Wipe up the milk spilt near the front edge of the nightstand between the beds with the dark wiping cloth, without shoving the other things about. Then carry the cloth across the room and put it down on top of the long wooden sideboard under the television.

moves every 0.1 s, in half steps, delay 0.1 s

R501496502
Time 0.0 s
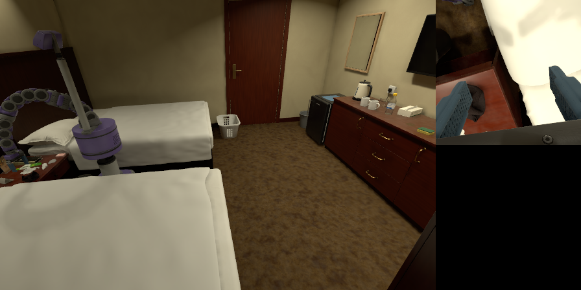C528 R115707578500600501498501400094e134592602

R493506516500504500500
R479520534500512500500
R463534553500518500500
R451542565500522500500
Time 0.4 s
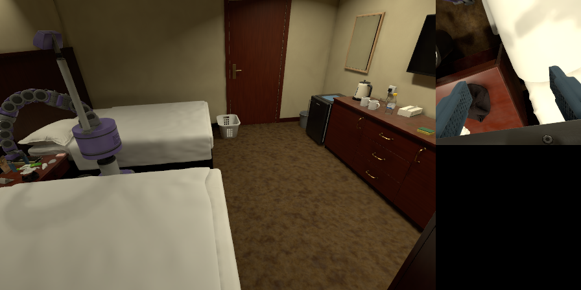C528 R112710582501600501492501400094e132594604

R445544572498524501500
R443546572499524503500
R443546574499524503500
R445546572501522502500
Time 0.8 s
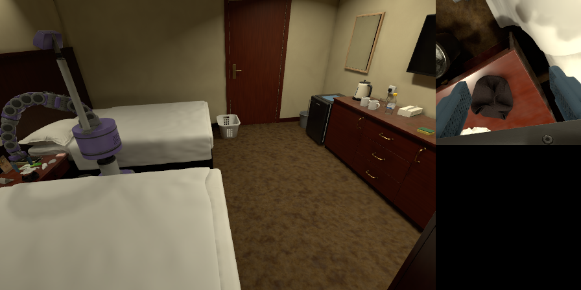C528 R100722598501600500474500403094e121603614

R452538562501520502500
R464530551501520502500
R478516532499514503500
R490504513
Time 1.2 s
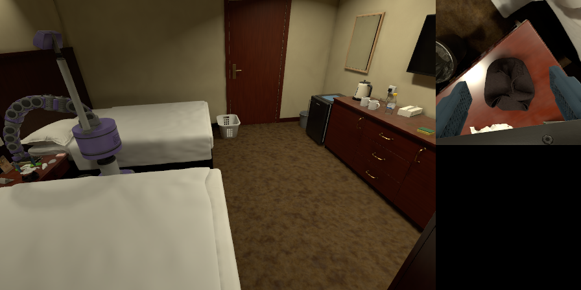C528 R090730610501600500460501409094e113613623

hold
R500496500501500502500
hold
R501496502500500500464
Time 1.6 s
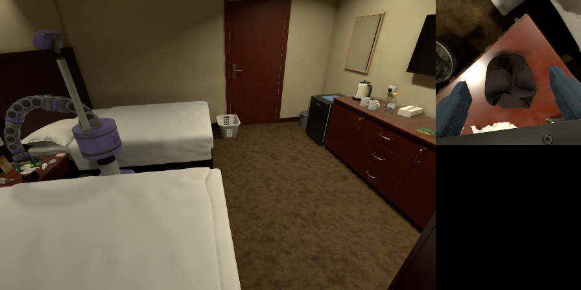C528 R089730611500600500459500409094e113614625

R488506509
R470520521
R457538532501500502500
R452554536
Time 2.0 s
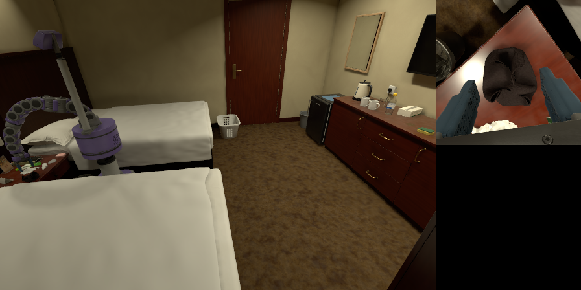C528 R085734613501600500459500409069e111616626

R455564529
R472572522
R486564512
R496550506
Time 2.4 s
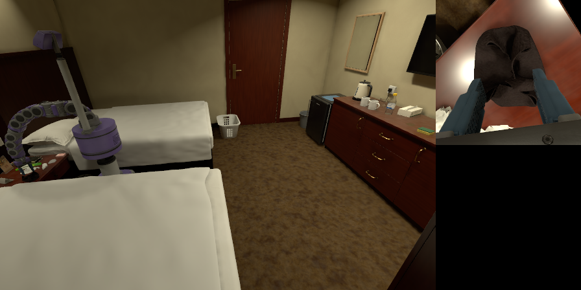C528 R077749619501600500459501409058e107632626

R499530503
R505512502
hold
hold
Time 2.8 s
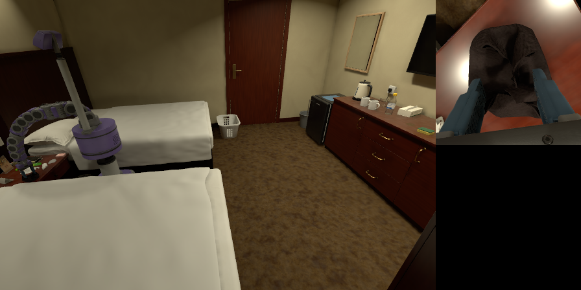C528 R076754619500600500459500409058e106640626

hold
hold
hold
R503494503
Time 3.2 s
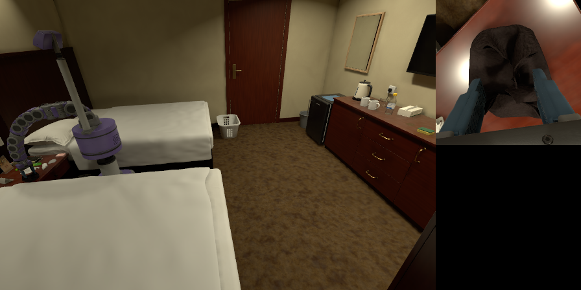C528 R076754619500600500459500409058e107640626

hold
hold
hold
hold
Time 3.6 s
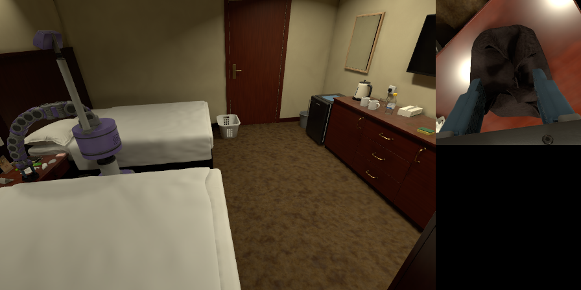C528 R076754619500600500459500409058e107639626

R501502502
R501506502
R500508500
R500508500
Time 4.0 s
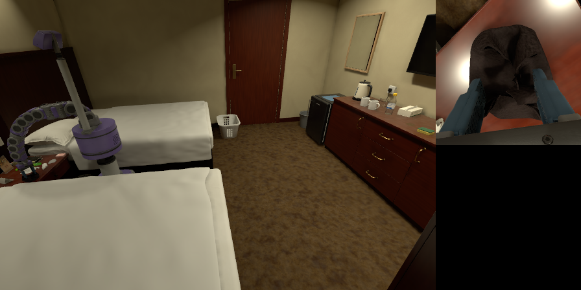C528 R076755619500600500459500409058e106640626

R503508501
R503506501
R501506502
R501508502
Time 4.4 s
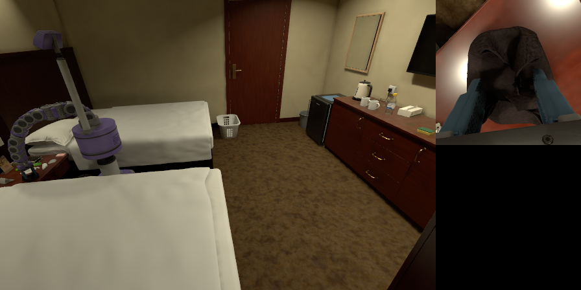C528 R076758619500600500459500409058e107643626

R501508502
R501508502
R501508502
R501508502
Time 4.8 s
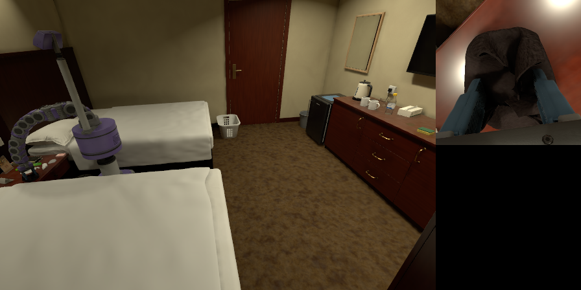C528 R076760619500600500459500409058e106645626

R501508502
R501508502
R501496502
hold
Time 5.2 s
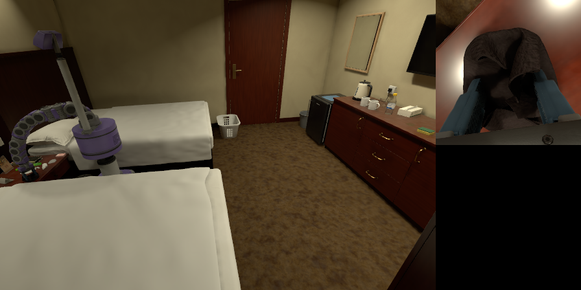C528 R076762619500600500459500409058e106647625

hold
hold
hold
hold
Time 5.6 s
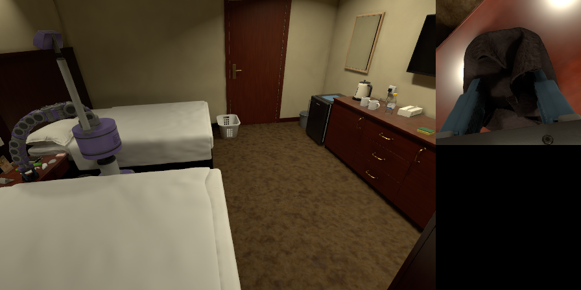C528 R076762619500600500459500409058e106647626

hold
R500500500500500500490
R500500500500500500490
R503500501500500500490
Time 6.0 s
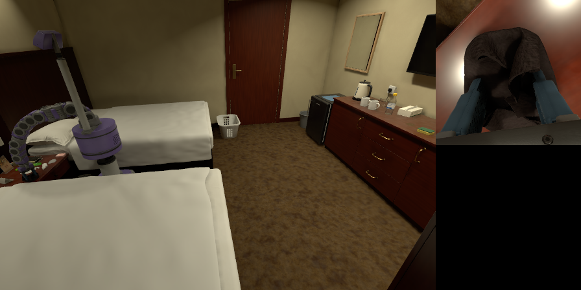C528 R076762619500600500459500409051e106647625

R503500501500500500490
R503500501500500500490
R501500502500500500490
R501500502500500500490
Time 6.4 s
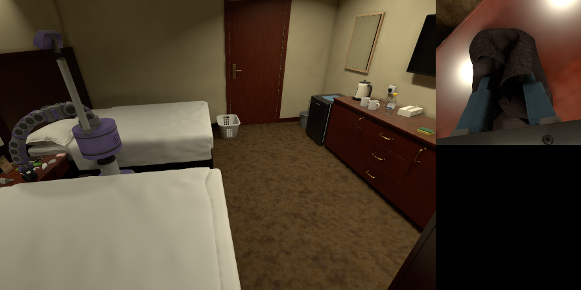C528 R076762619500600500459500409031e106647625

R502500499500500500490
R502500499500500500490
R503500501500500500491
R501500502500500500492
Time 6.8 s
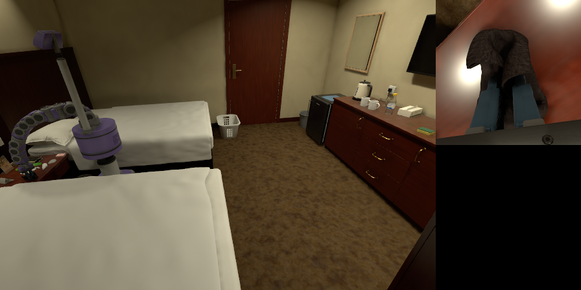C528 R076762619500600500459500409012e106647625

R501500502500500500495
hold
hold
hold
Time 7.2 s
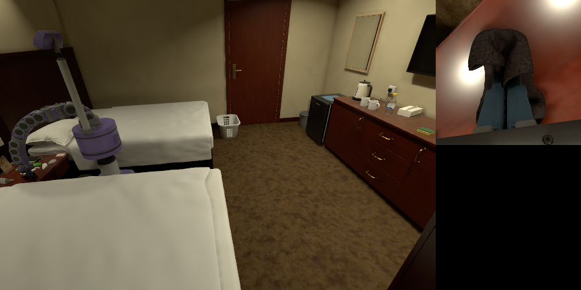C528 R076762619500600500459500409007e106647625

hold
R503474501
R503444501
R500418500
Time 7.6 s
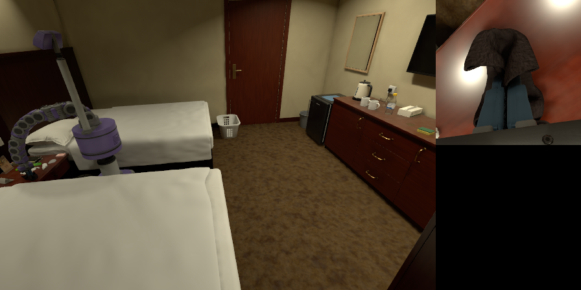C528 R076758619500600500459500409007e106645626

R503406501500500500500
R506400510
R507400523
R517414543
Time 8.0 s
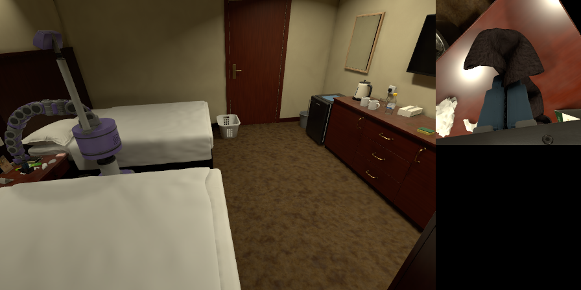C528 R077739621499600500459500409007e107627629

R520432556
R520450556
R517466549
R512482530
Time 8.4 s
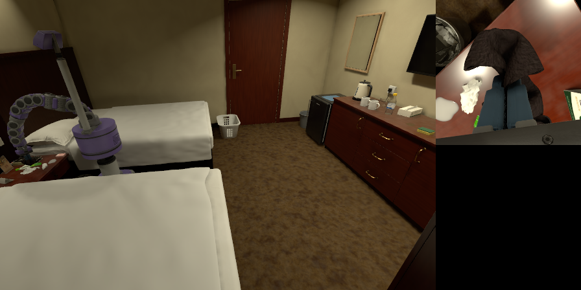C528 R080726630499600500459500409007e108611641

hold
hold
hold
hold
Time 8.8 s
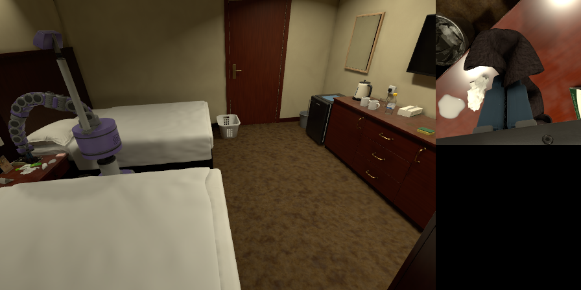C528 R081725634500600501459500409007e108609645

hold
hold
hold
hold
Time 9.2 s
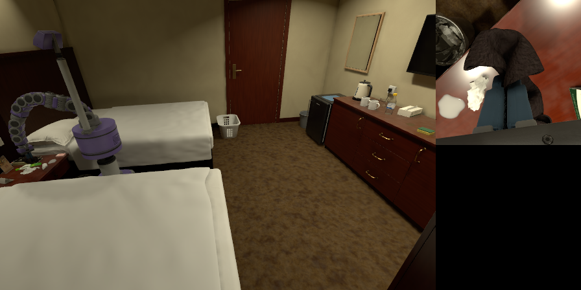C528 R081725634500600501459500409007e108609644

hold
hold
R497498529
R491502559
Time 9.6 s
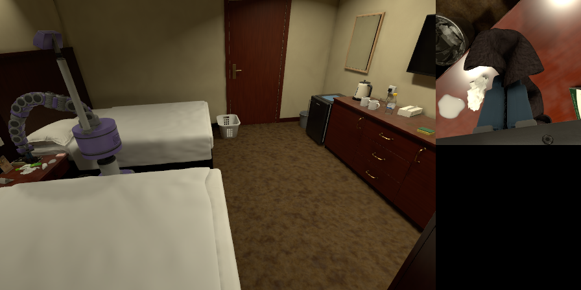C528 R081725634500600501459500409007e108609644

R488506582
R488506593
R485506598
R485506598
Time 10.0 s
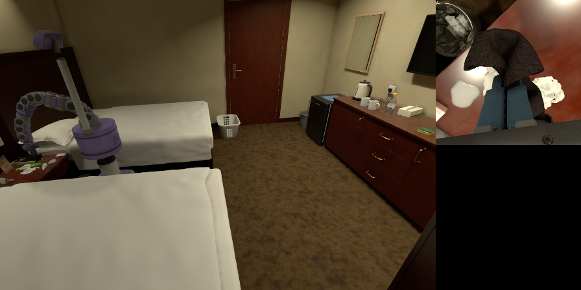C528 R078726650500600500459500409007e106610658

R485506598
R487508596
R487508596
R487510596
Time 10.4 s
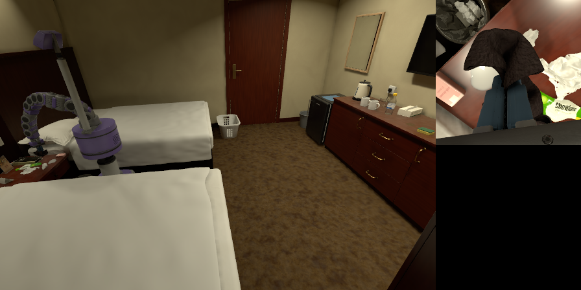C528 R074728671500600500459500409007e105613673

R487528587
R491552568
R495576541
R498586516
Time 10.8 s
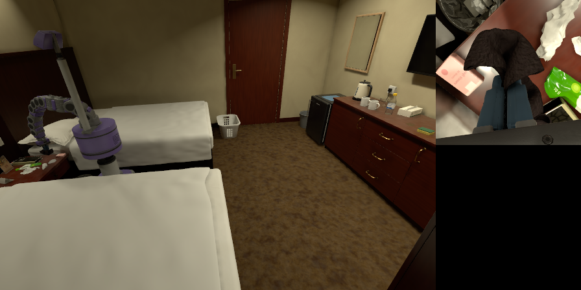C528 R071737690500600500459500409007e103622683

R503590501
R503582497
R500562496
R505544496
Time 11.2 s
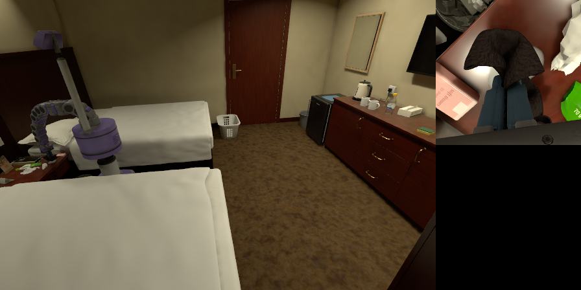C528 R071756692501600500459500409007e099640682

R502520495
R504506499
hold
hold
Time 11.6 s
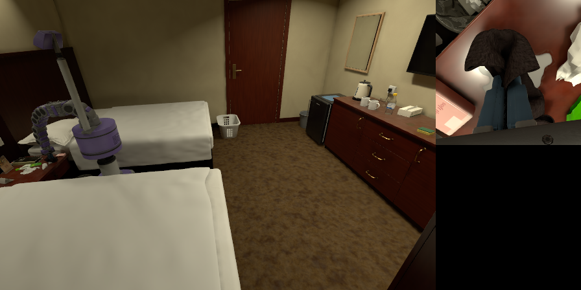C528 R071761691500600500459500409007e099645681

hold
hold
hold
hold
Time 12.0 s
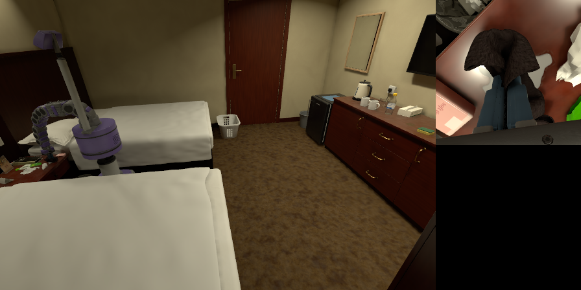C528 R071761691500600500459500409007e099645681

hold
R506500500
R513500501
R523500497
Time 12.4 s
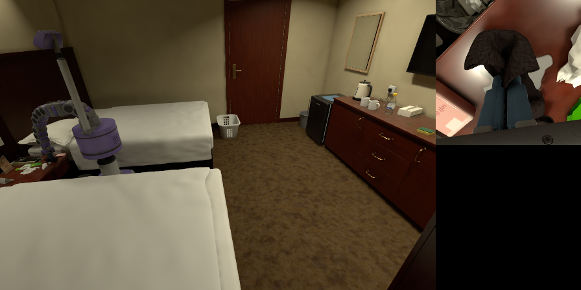C528 R071761691500600500459500409007e099645681

R528500489
R522498480
R507498475
R489498477
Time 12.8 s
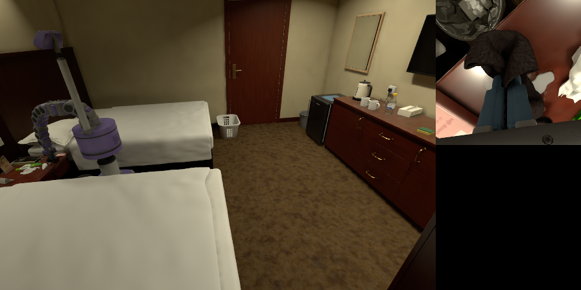C528 R076761688500600500459500409007e101644681

R469498487
R455498501
R451498513
R458500519
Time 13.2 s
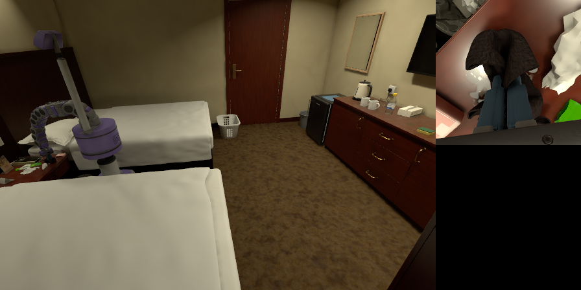C528 R069761687500600500458500409007e099646677

R463498526
R475498529
R493500531501500502500
R510500526
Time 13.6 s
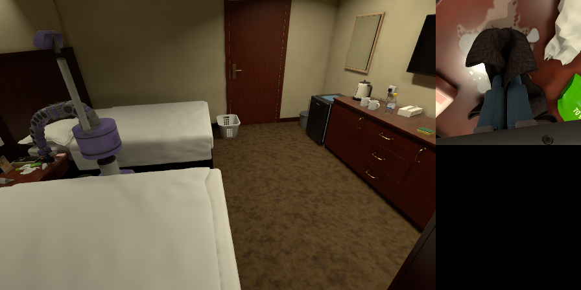C528 R062761692500600500459500409007e097650680

R523498521
R538498513
R548500500
R548500490
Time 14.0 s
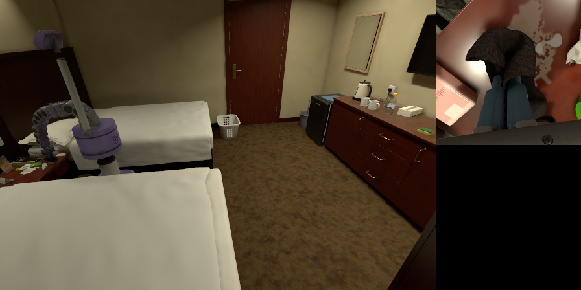C528 R068761696499600500459500409007e098648684

R545500478
R536500473
R526500468
R509500468
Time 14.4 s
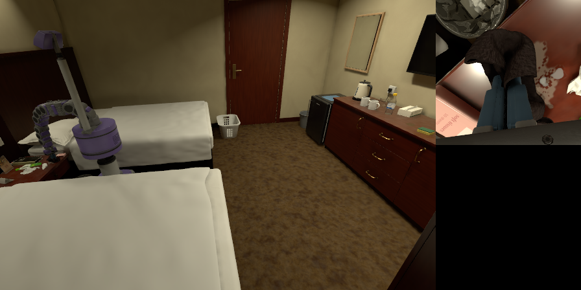C528 R077762691499600501459500409007e101644683

R493500471
R476500477
R462498487
R452498498
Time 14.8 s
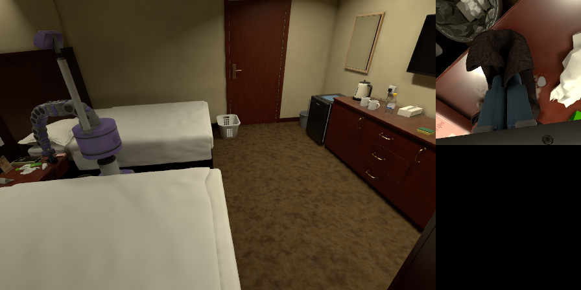C528 R074762686500600501459501409007e100644678

R448498510
R456500520
R464498527
R477498533
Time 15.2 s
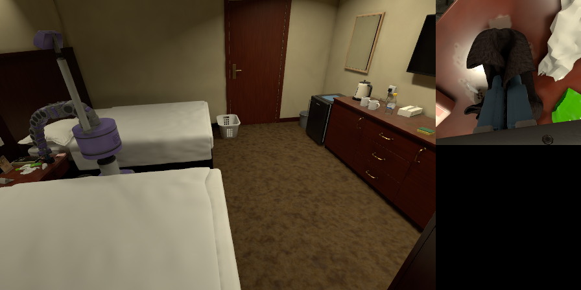C528 R064762688500600500459500409007e097649677

R494500533
R509498529
R525500525
R539500517
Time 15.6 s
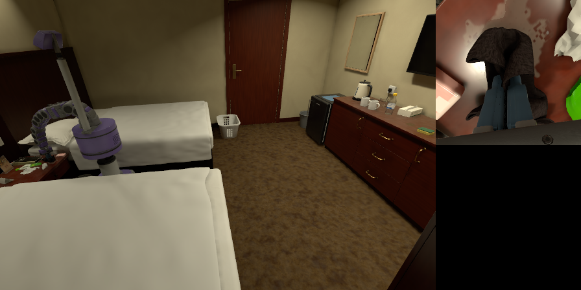C528 R063762694500600500459500409007e097650682

R548500502
R548500490
R547500477
R538500472
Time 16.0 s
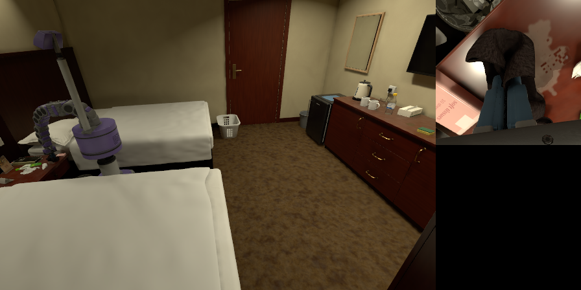C528 R072762695499600500459500409007e100646684

R525500466
R507500465
R491500467
R474500472
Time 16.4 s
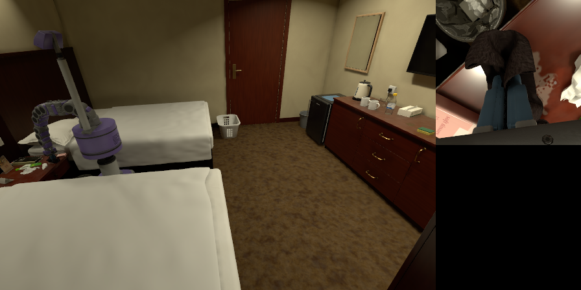C528 R077762688500600501459500409007e101644681

R460498481
R453498495
R450498509
R458498519
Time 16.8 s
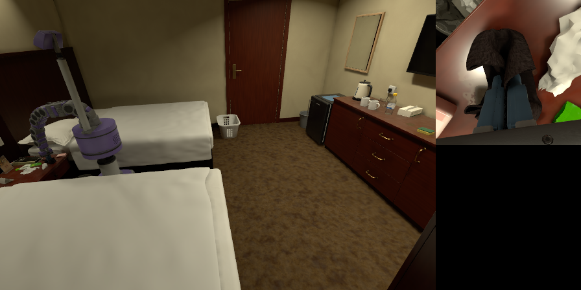C528 R069762685500600500459501409007e098646676

R462498530
R477498535
R495500536
R511498532
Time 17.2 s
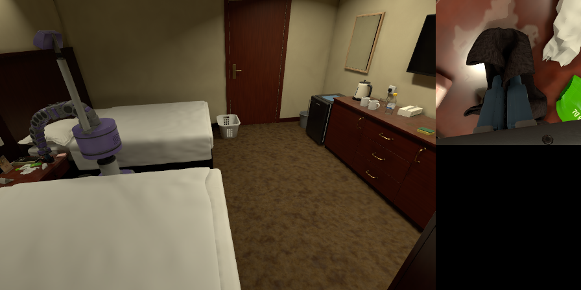C528 R062762691500600500459500409007e097651679

R526500526
R540500514
R548500502
R548500491
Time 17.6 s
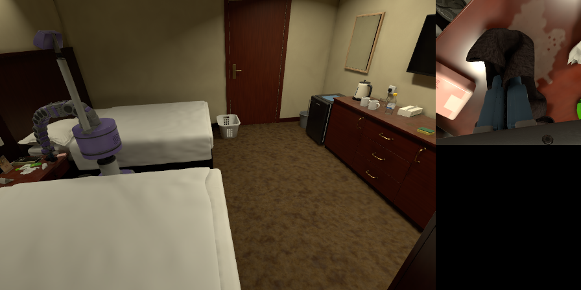C528 R068762696499600500459500409007e098648684

R548500479
R538500470
R524500463
R507500463
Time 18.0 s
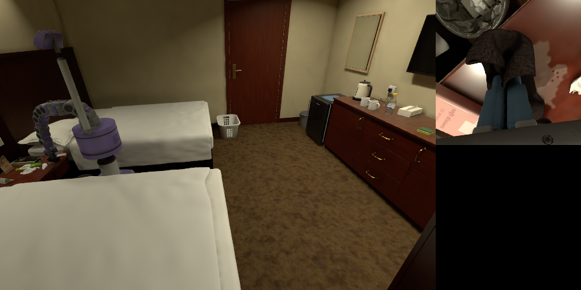C528 R076762692499600500459500409007e101644683

R490498465
R474500474
R461500483
R453498495
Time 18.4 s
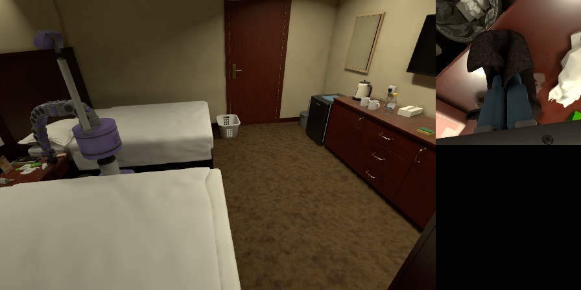C528 R074762685500600501459501409007e100645678

R449498507
R456498520
R462498530
R477498535
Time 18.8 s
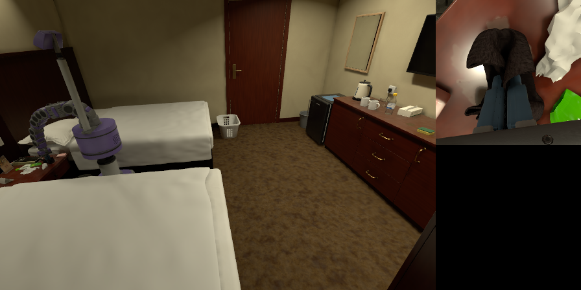C528 R065762687501600500459501409007e097649677

R493500537
R503498529
hold
hold
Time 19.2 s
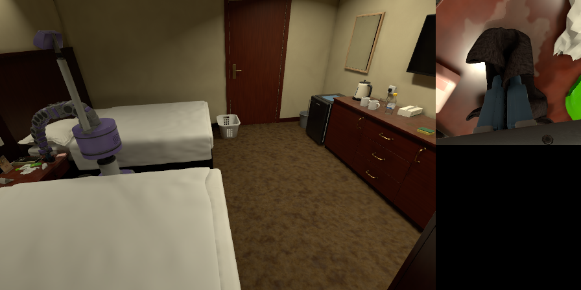C528 R063762694500600500459500409007e097651682

hold
R501472502
R501442502
R500418500
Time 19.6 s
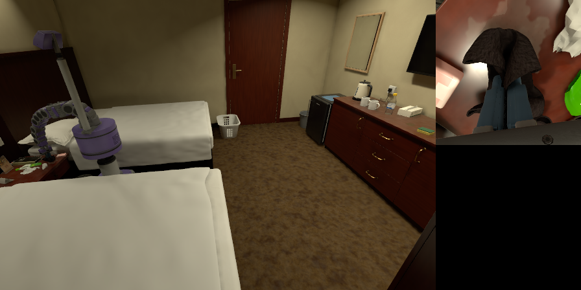C528 R063758694500600500459500409007e097648682

R498404501
R506398493
R511396485
R519400471499496498500
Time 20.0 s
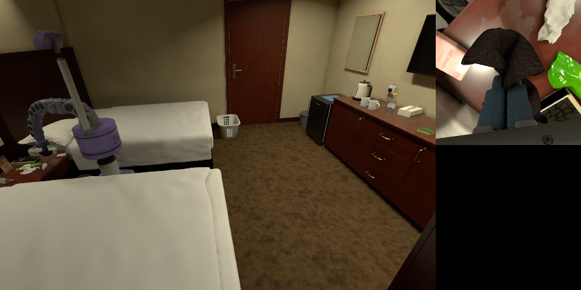C528 R063738693499600500459500409007e098630683

R530410458499492498500
R536418445499490498500
R542424438499490498500
R542426438499490498500
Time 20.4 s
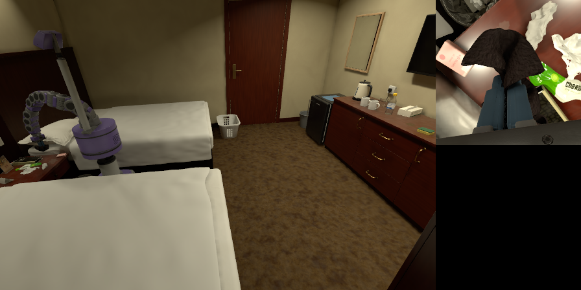C528 R070720683499600500464500407007e104609682

R542426438499488498500
R544428437499488496500
R543426435499488496500
R543426435499486498500
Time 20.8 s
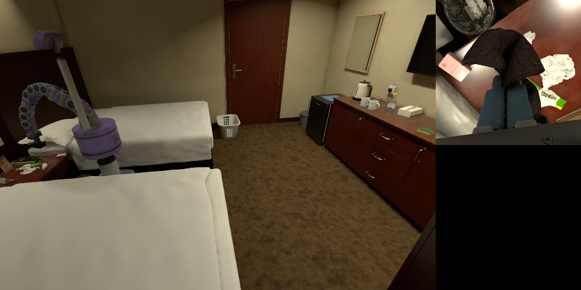C528 R079705669499600501473501404007e110592677

R542426434497486499500
R543428435497486497500
R543426435499486496500
R543426435499486498500
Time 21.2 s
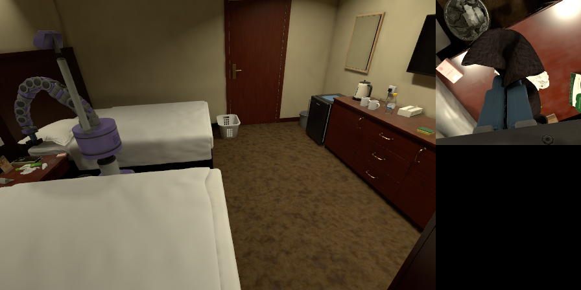C528 R089690655499600501483501402007e118578669

R543426435497486499500
R542432438497488499500
R537434442499488498500
R533444452499488498500
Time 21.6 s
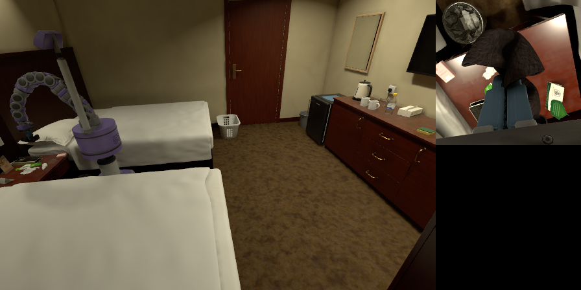C528 R097675642499600500492500400007e128565660

R525456464499490498500
R512474480
R504488494
hold
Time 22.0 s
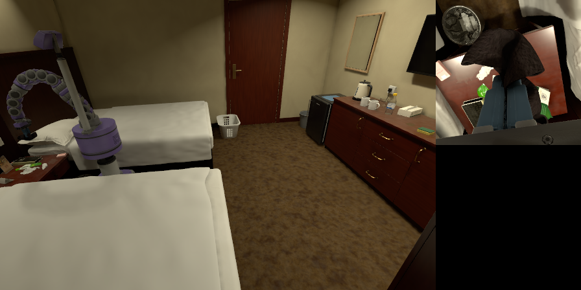C528 R102668635500600501497501400007e134558655

hold
hold
hold
hold
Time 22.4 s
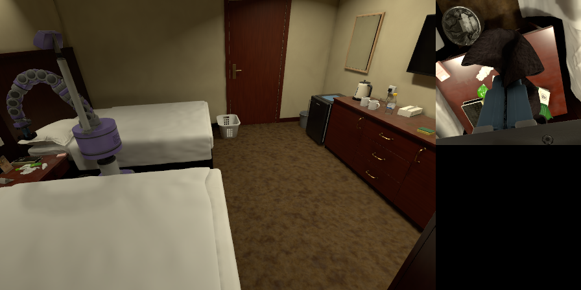C528 R102668635500600500497500400007e134558655

R501496502
hold
hold
hold
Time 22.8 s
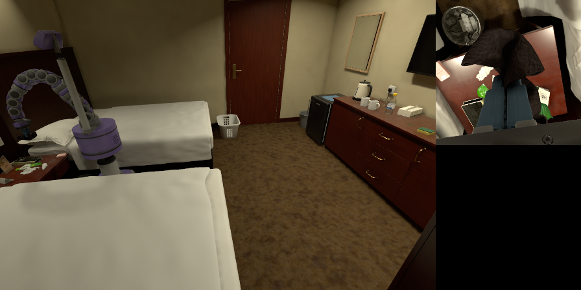C528 R101668635500600500497500400007e133558655

hold
hold
hold
hold
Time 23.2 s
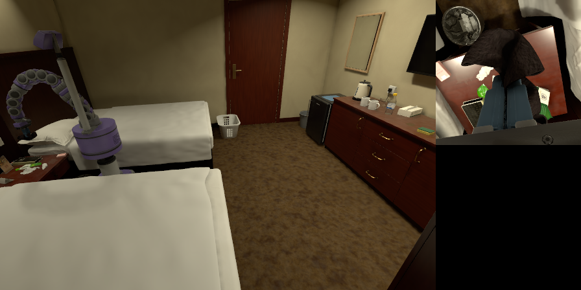C528 R101668635500600500497500400007e133558655

hold
hold
B498500500
B494500500
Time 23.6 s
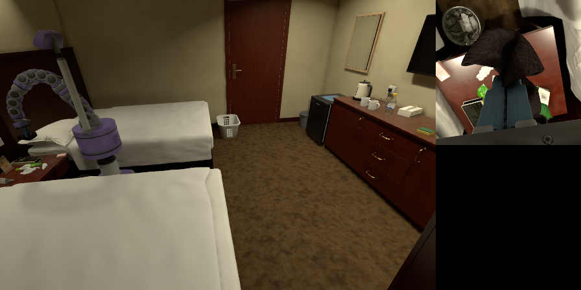C528 R101668635500600500497500400007e133558655

B490500501
B486500501
B482500501
B478500501
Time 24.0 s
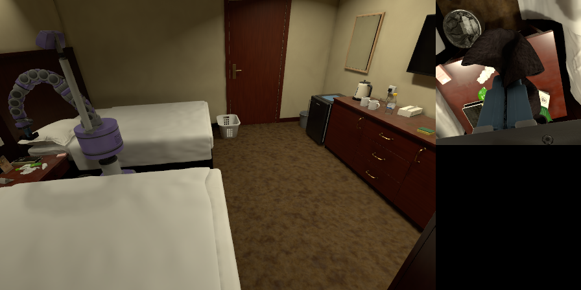C528 R105668635500600500497500400007e138558655

B474499502
B470499502
B466499502
B463500502
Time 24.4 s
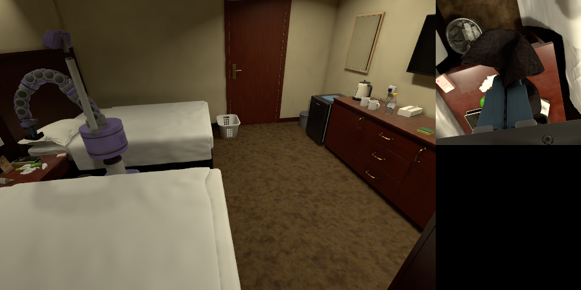C528 R119668634500600500498500400007e149558655

B460500503
B456500503
B452499503
B450499503
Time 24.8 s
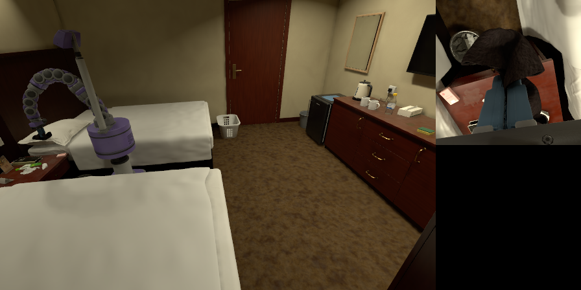C528 R134668633500600500499500400007e166558654

B447499503
B444499503
B441499504
B439499504
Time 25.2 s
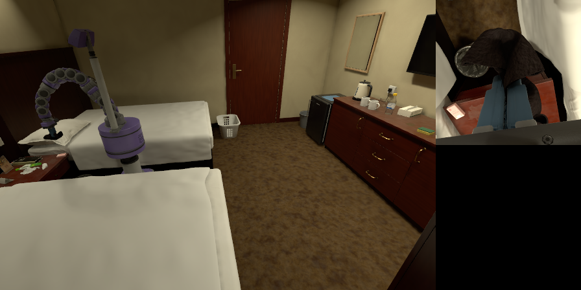C528 R158668632500600500500500400007e190558653

B437499504
B434499504
B432499504
B430499504
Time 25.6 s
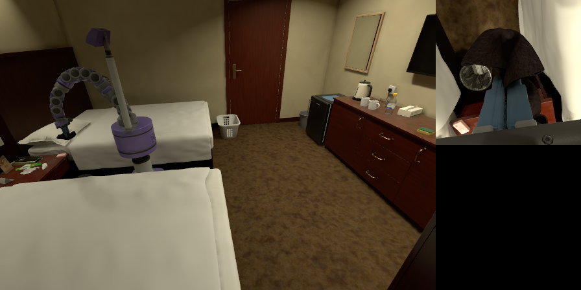C528 R186668631500600500501500400007e218558652

B430499504
B429499505
B427499505
B426499504
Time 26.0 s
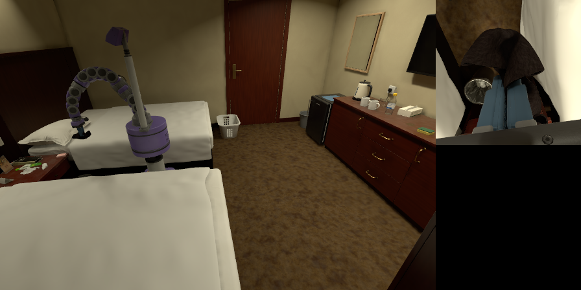C528 R222668630500600500502500400007e249558652

B425499504
B426499505
R501498502 B425499505
B425499505
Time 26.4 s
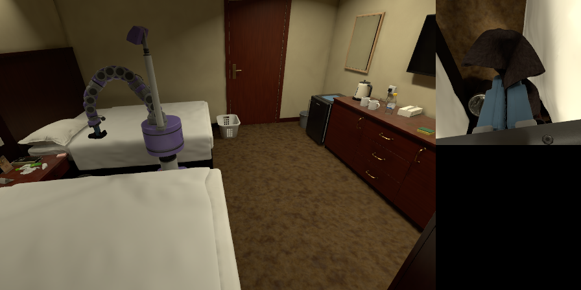C528 R256668630500600500504500400007e282558652

B424499505
B426499504
B426499504
B427499504
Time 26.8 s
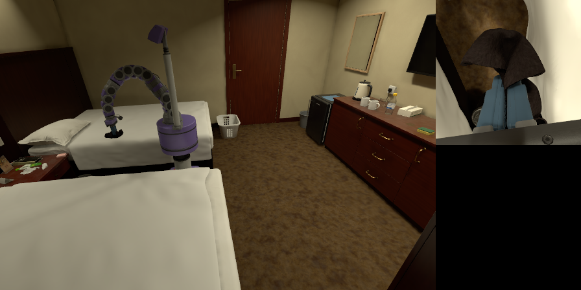C528 R289668630500600500505500400007e315558653

B428499505
B430499505
B431499504
B434499504
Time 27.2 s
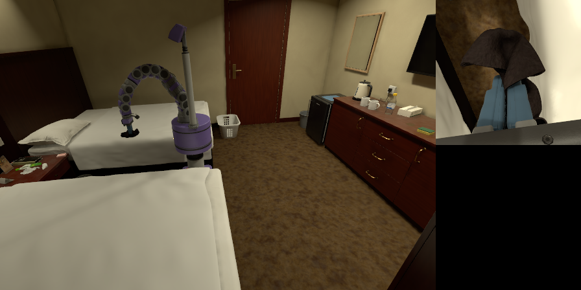C528 R321668631500600500507500400007e347558653

B434499504
B437499504
B439499504
B442499504
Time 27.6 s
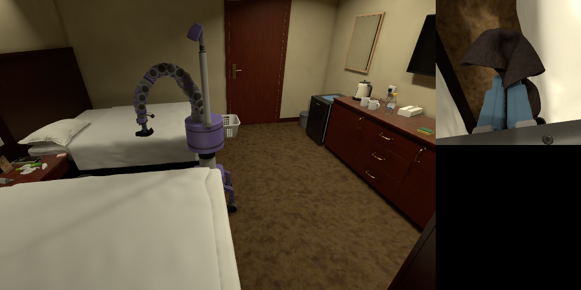C528 R350668632500600500508500400007e376558655

B445499503
B448499503
B451499503
B454500503
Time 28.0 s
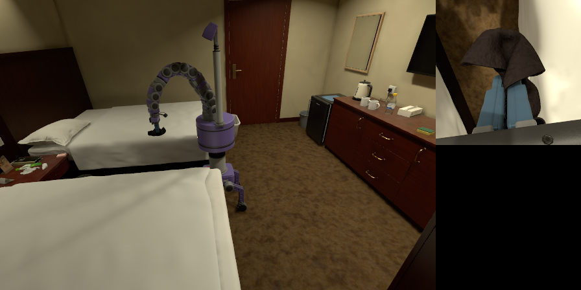C528 R374668633500600500509500400007e401558656

B457500502
B461499502
B465499502
B469500502
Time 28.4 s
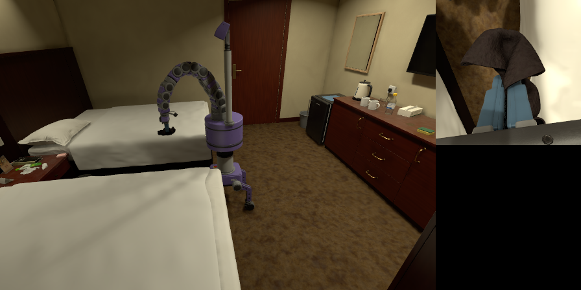C528 R393668634500600500509500400007e420558657

B472500502
B476500502
B479500501
B484500501
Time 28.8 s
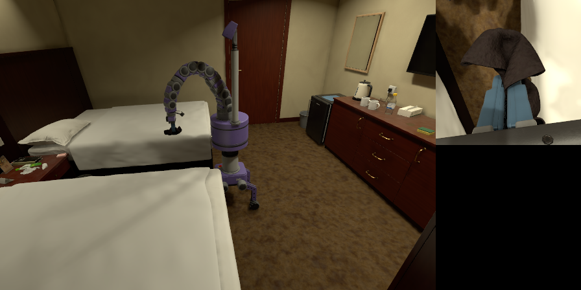C528 R405668634500600500510500401007e433558658

B488500501
B492500501
B496500500
B498500502
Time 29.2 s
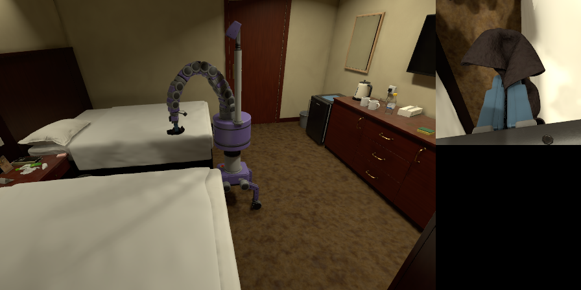C528 R409668634500600500510500401007e438558659

B496503509
B491506519
B486510528
B482513537
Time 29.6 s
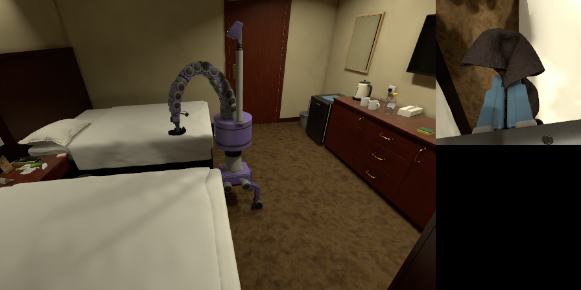C528 R415668629500600500514500401007e442558655

B479516545
B475518552
B471519560
B468521566
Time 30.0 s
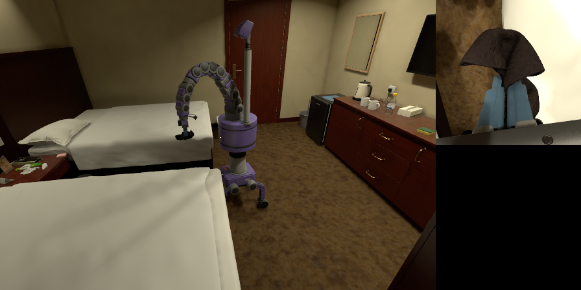C528 R431668611500600500526500403007e456558639

B466523571
B464524574
B461525579
B460526581
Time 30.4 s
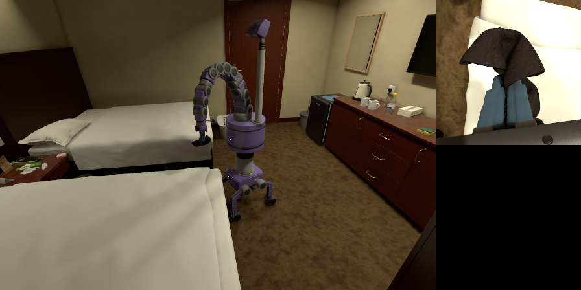C528 R471668582500600500549500413007e484558618

B460526581
B461525579
B462525579
B463524576
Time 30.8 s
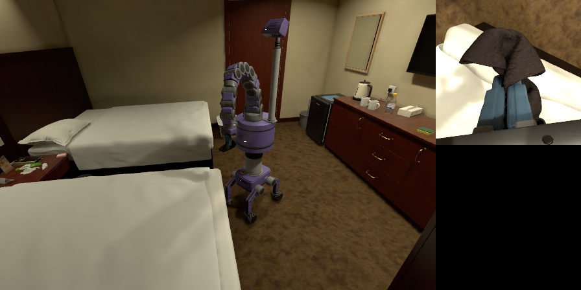C528 R517668564500600501568501427007e521558602

B464524573
B467523569
B470521563
B473518556
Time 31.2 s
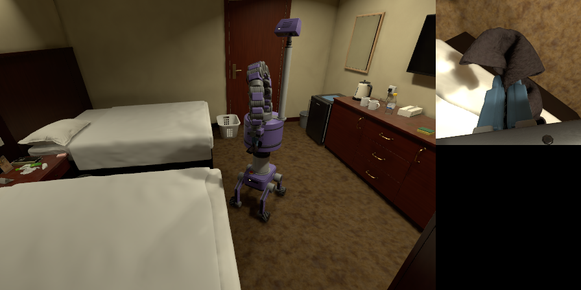C528 R560668558499600500583501444007e556558596

B476516548
B480513540
B485510532
B490508523
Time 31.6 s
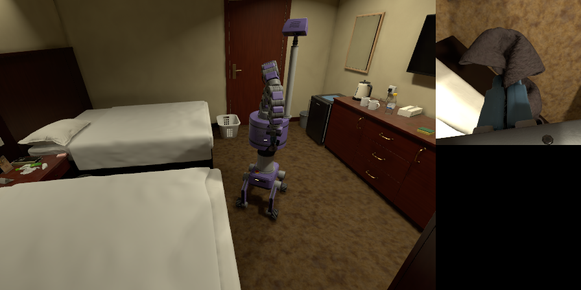C528 R588668559499600500590501456007e580558597

B494505513
B498502506
B500503507
B501508514
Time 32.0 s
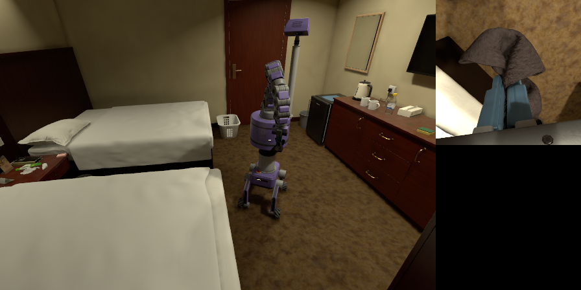C528 R595668560500600500591500459007e588558597

B502515523
B503520533
B503525542
B502529550
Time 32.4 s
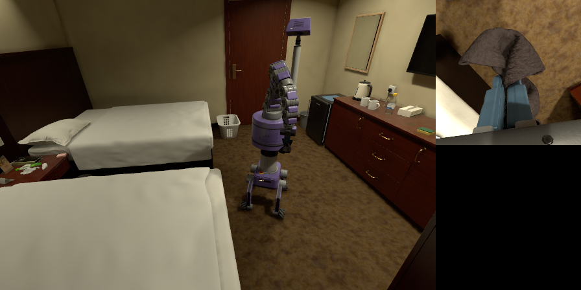C528 R611668556500600500594500467007e599558593

B502532556
B503536563
B503539569
B503542573
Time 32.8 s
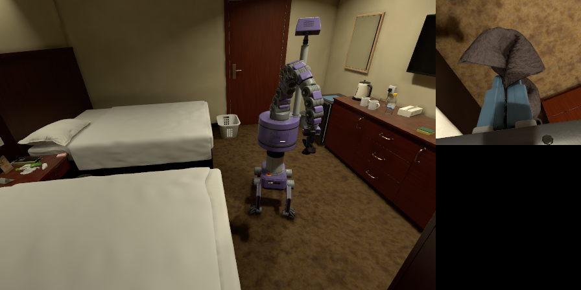C528 R647668552500600500599500484007e628558586

B503544577
B502545579
B502546581
B503546581
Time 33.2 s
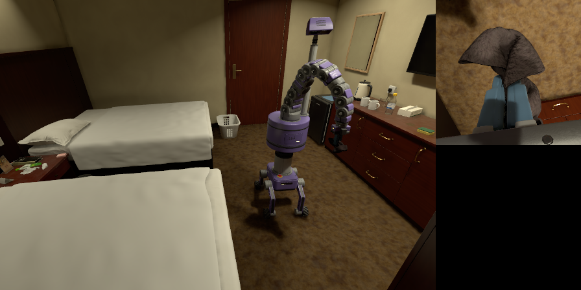C528 R695668557500600500600500508007e667558586

B503546579
B503545578
B502543574
B502541571
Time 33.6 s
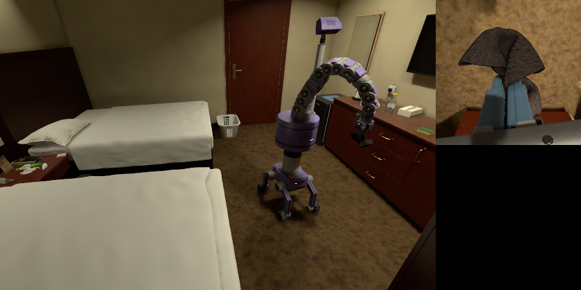C528 R741668573499600500595501531007e707558595

B503537565
B503533559
B502530552
B502526544
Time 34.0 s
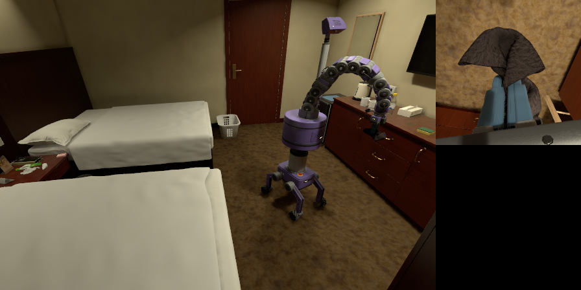C528 R774668594499600500587501549007e737558609

B502521537
B502516528
B501510518
B500505509
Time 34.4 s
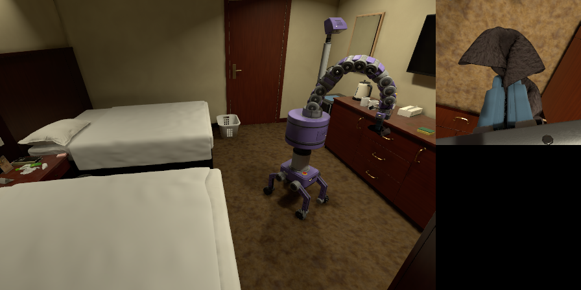C528 R790668607500600500582501558006e753558620

B502501505
B506502509
B510504519
B515507529
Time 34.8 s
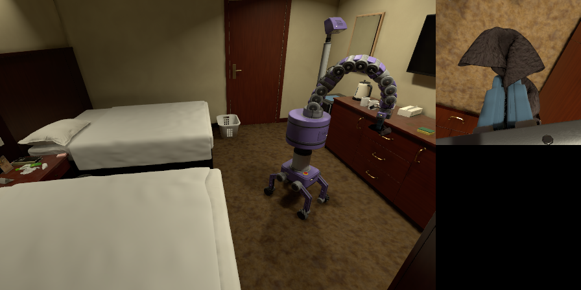C528 R793668609500600500580500560007e756558621

B520510538
B524512546
B528513553
B531515560
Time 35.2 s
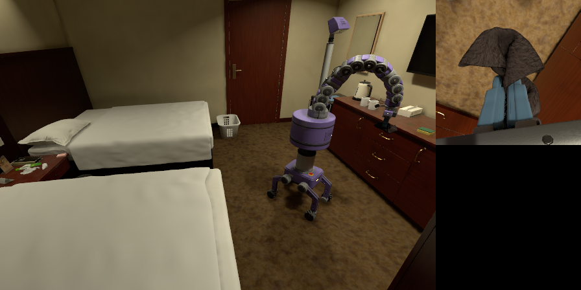C528 R811668618500600500572500569006e772558626

B534516567
B537518572
B539519576
B540520579
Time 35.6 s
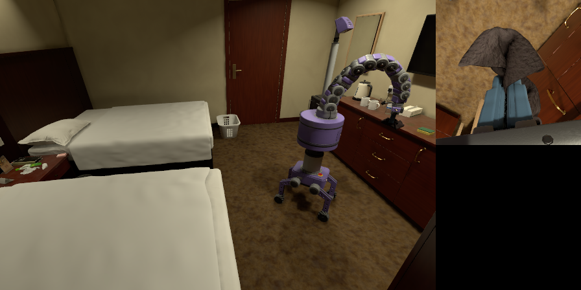C528 R836668637500600500556500583006e796558636

B541521580
B542521580
B542521581
B540520579
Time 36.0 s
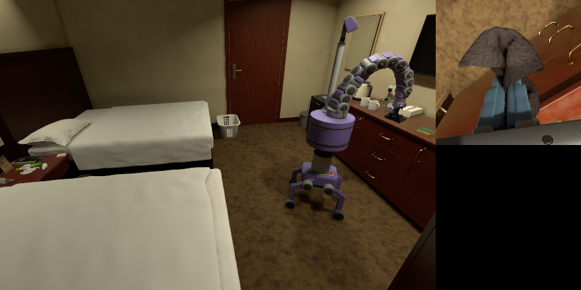C528 R861668665500600500534500594006e822558654

B539520576
B537519572
B535517568
B532515562
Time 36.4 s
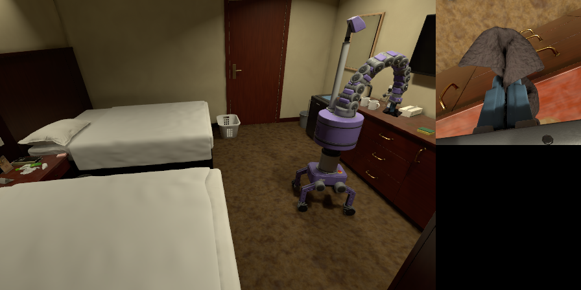C528 R876668693500600500515500599006e842558678

B529514557
B525512549
B521510541
B516508531
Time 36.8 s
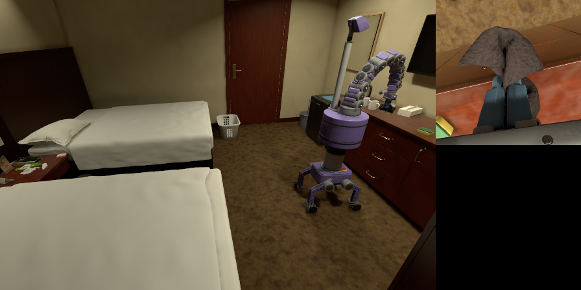C528 R884668722500600499496501600006e853558698

B512505522
B507503514
hold
hold
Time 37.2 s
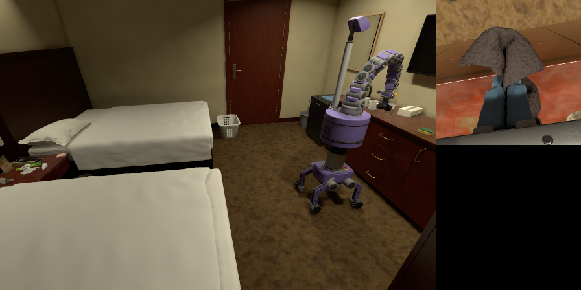C528 R886668731500600500490500599006e856558706

hold
hold
hold
hold
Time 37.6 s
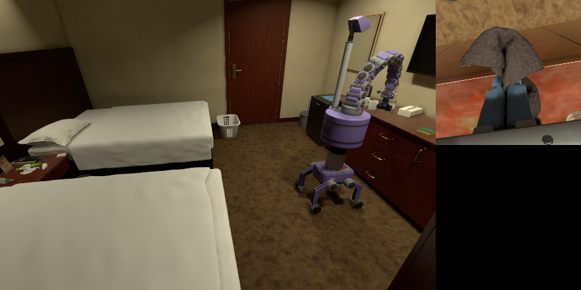C528 R885668731500600500490500599006e856558706

hold
hold
hold
hold
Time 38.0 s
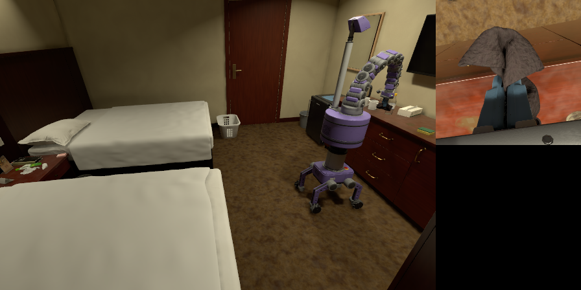C528 R885668731500600500490500599006e856558707

R526500500
R557504503
R578508506
R590506509
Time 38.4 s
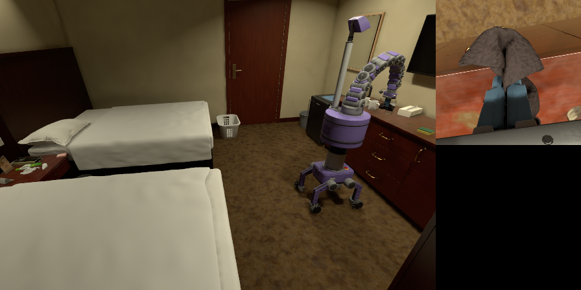C528 R891669731499600500490500599006e860561707

R594510508
R596512509
R589522507
R583536508
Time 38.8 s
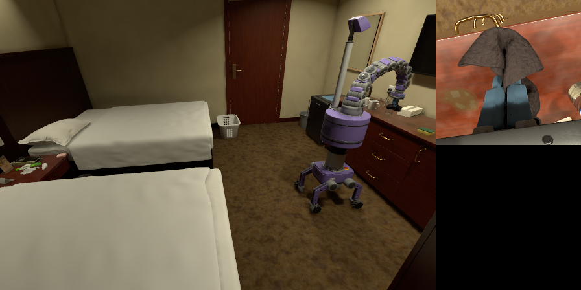C528 R912671734499600500490500599006e872570712

R560560504
R537580500
R516586498
R504582499
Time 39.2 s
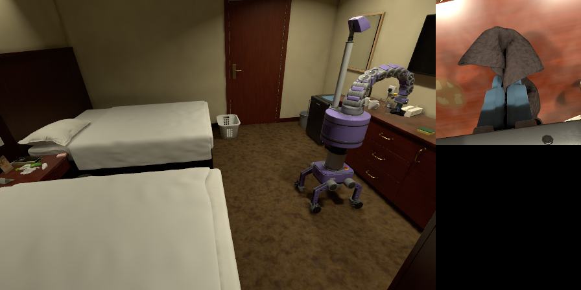C528 R926687735499600500490500599006e881586718

R497566497
R497546499
R497522499
hold
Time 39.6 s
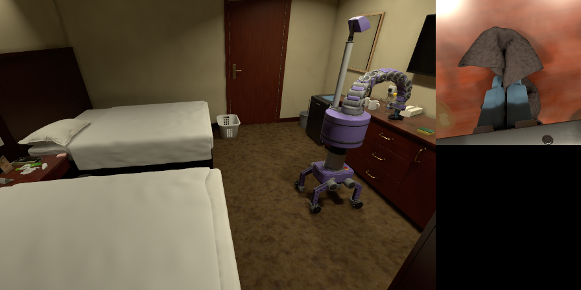C528 R926700736500600500490500599006e884597720

hold
hold
hold
R499496498500500500540
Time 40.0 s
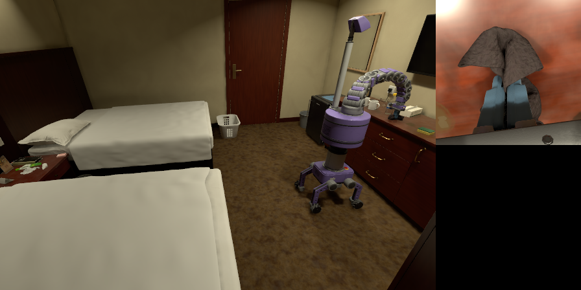C528 R926700735500600500490500599006e884597720

R499494498500500500540
R497494499500500500540
R497492499500500500540
R499480498500500500540
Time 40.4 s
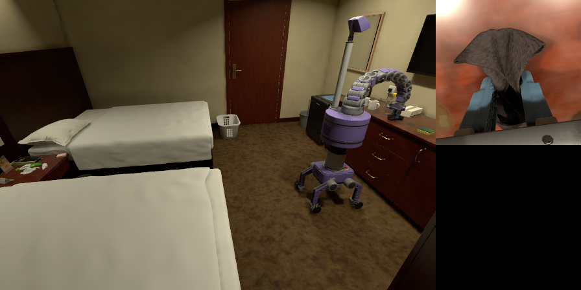C528 R926700735500600500490500599035e884597720

R499464498500500500540
R499442498500500500540
R497426499500500500536
R493414499
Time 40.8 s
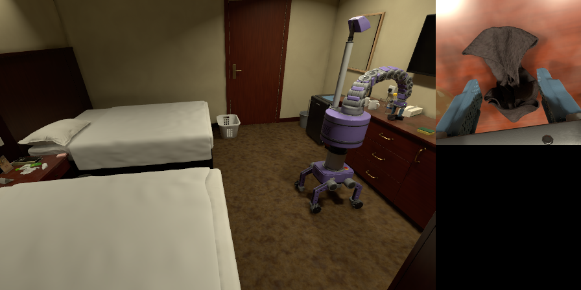C528 R926693735500600500490500599067e883592719

R481410497
R464412495
R448422493
R435438494
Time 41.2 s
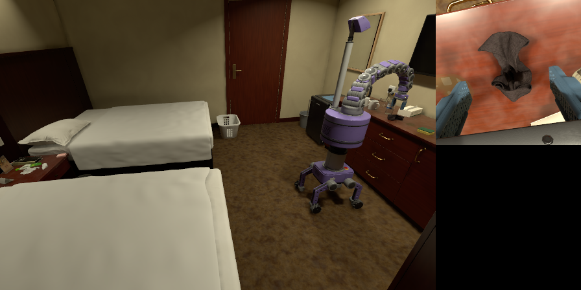C528 R922675735500600500490500599094e877577716

R428450492
R432462491
R446472494e470472480
R471484497
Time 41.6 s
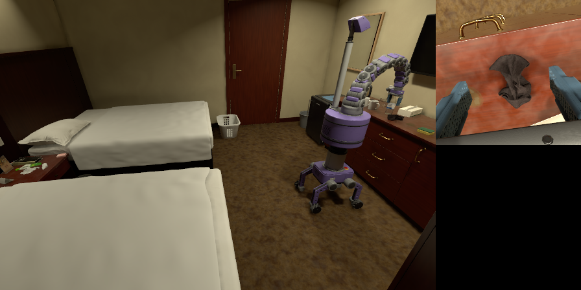C528 R906663733501600499490501599094e867563711

hold
R499498498
hold
hold
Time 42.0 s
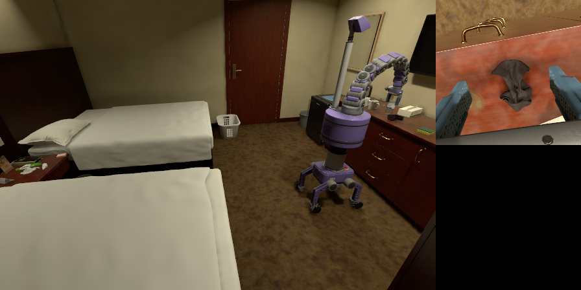C528 R904662733500600499490501599094e865561709

hold
hold
hold
hold
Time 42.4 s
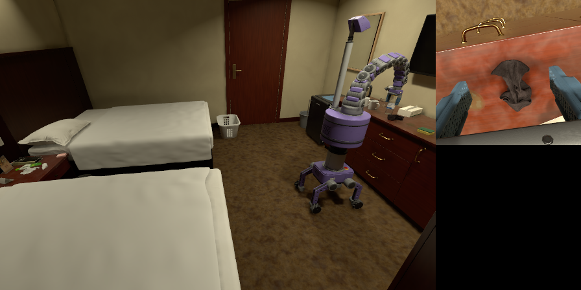C528 R904662733500600499490501599094e865561709

hold
hold
hold
hold
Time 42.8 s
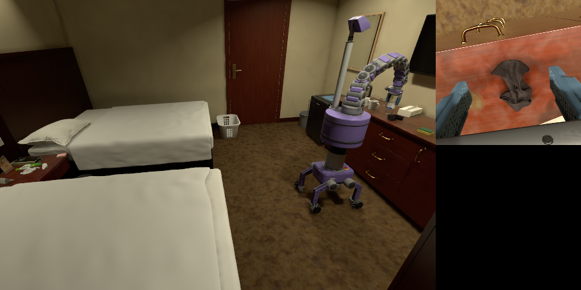C528 R904662733500600499490501599094e865561709

hold
hold
hold
hold
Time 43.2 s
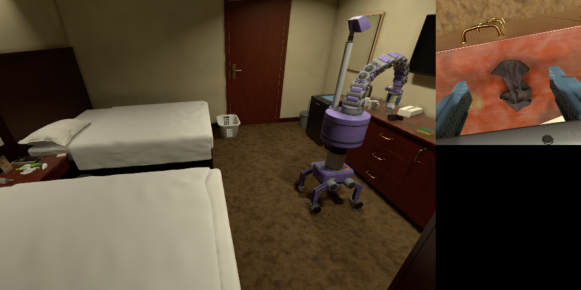C528 R904662733500600499490501599094e865561709

done
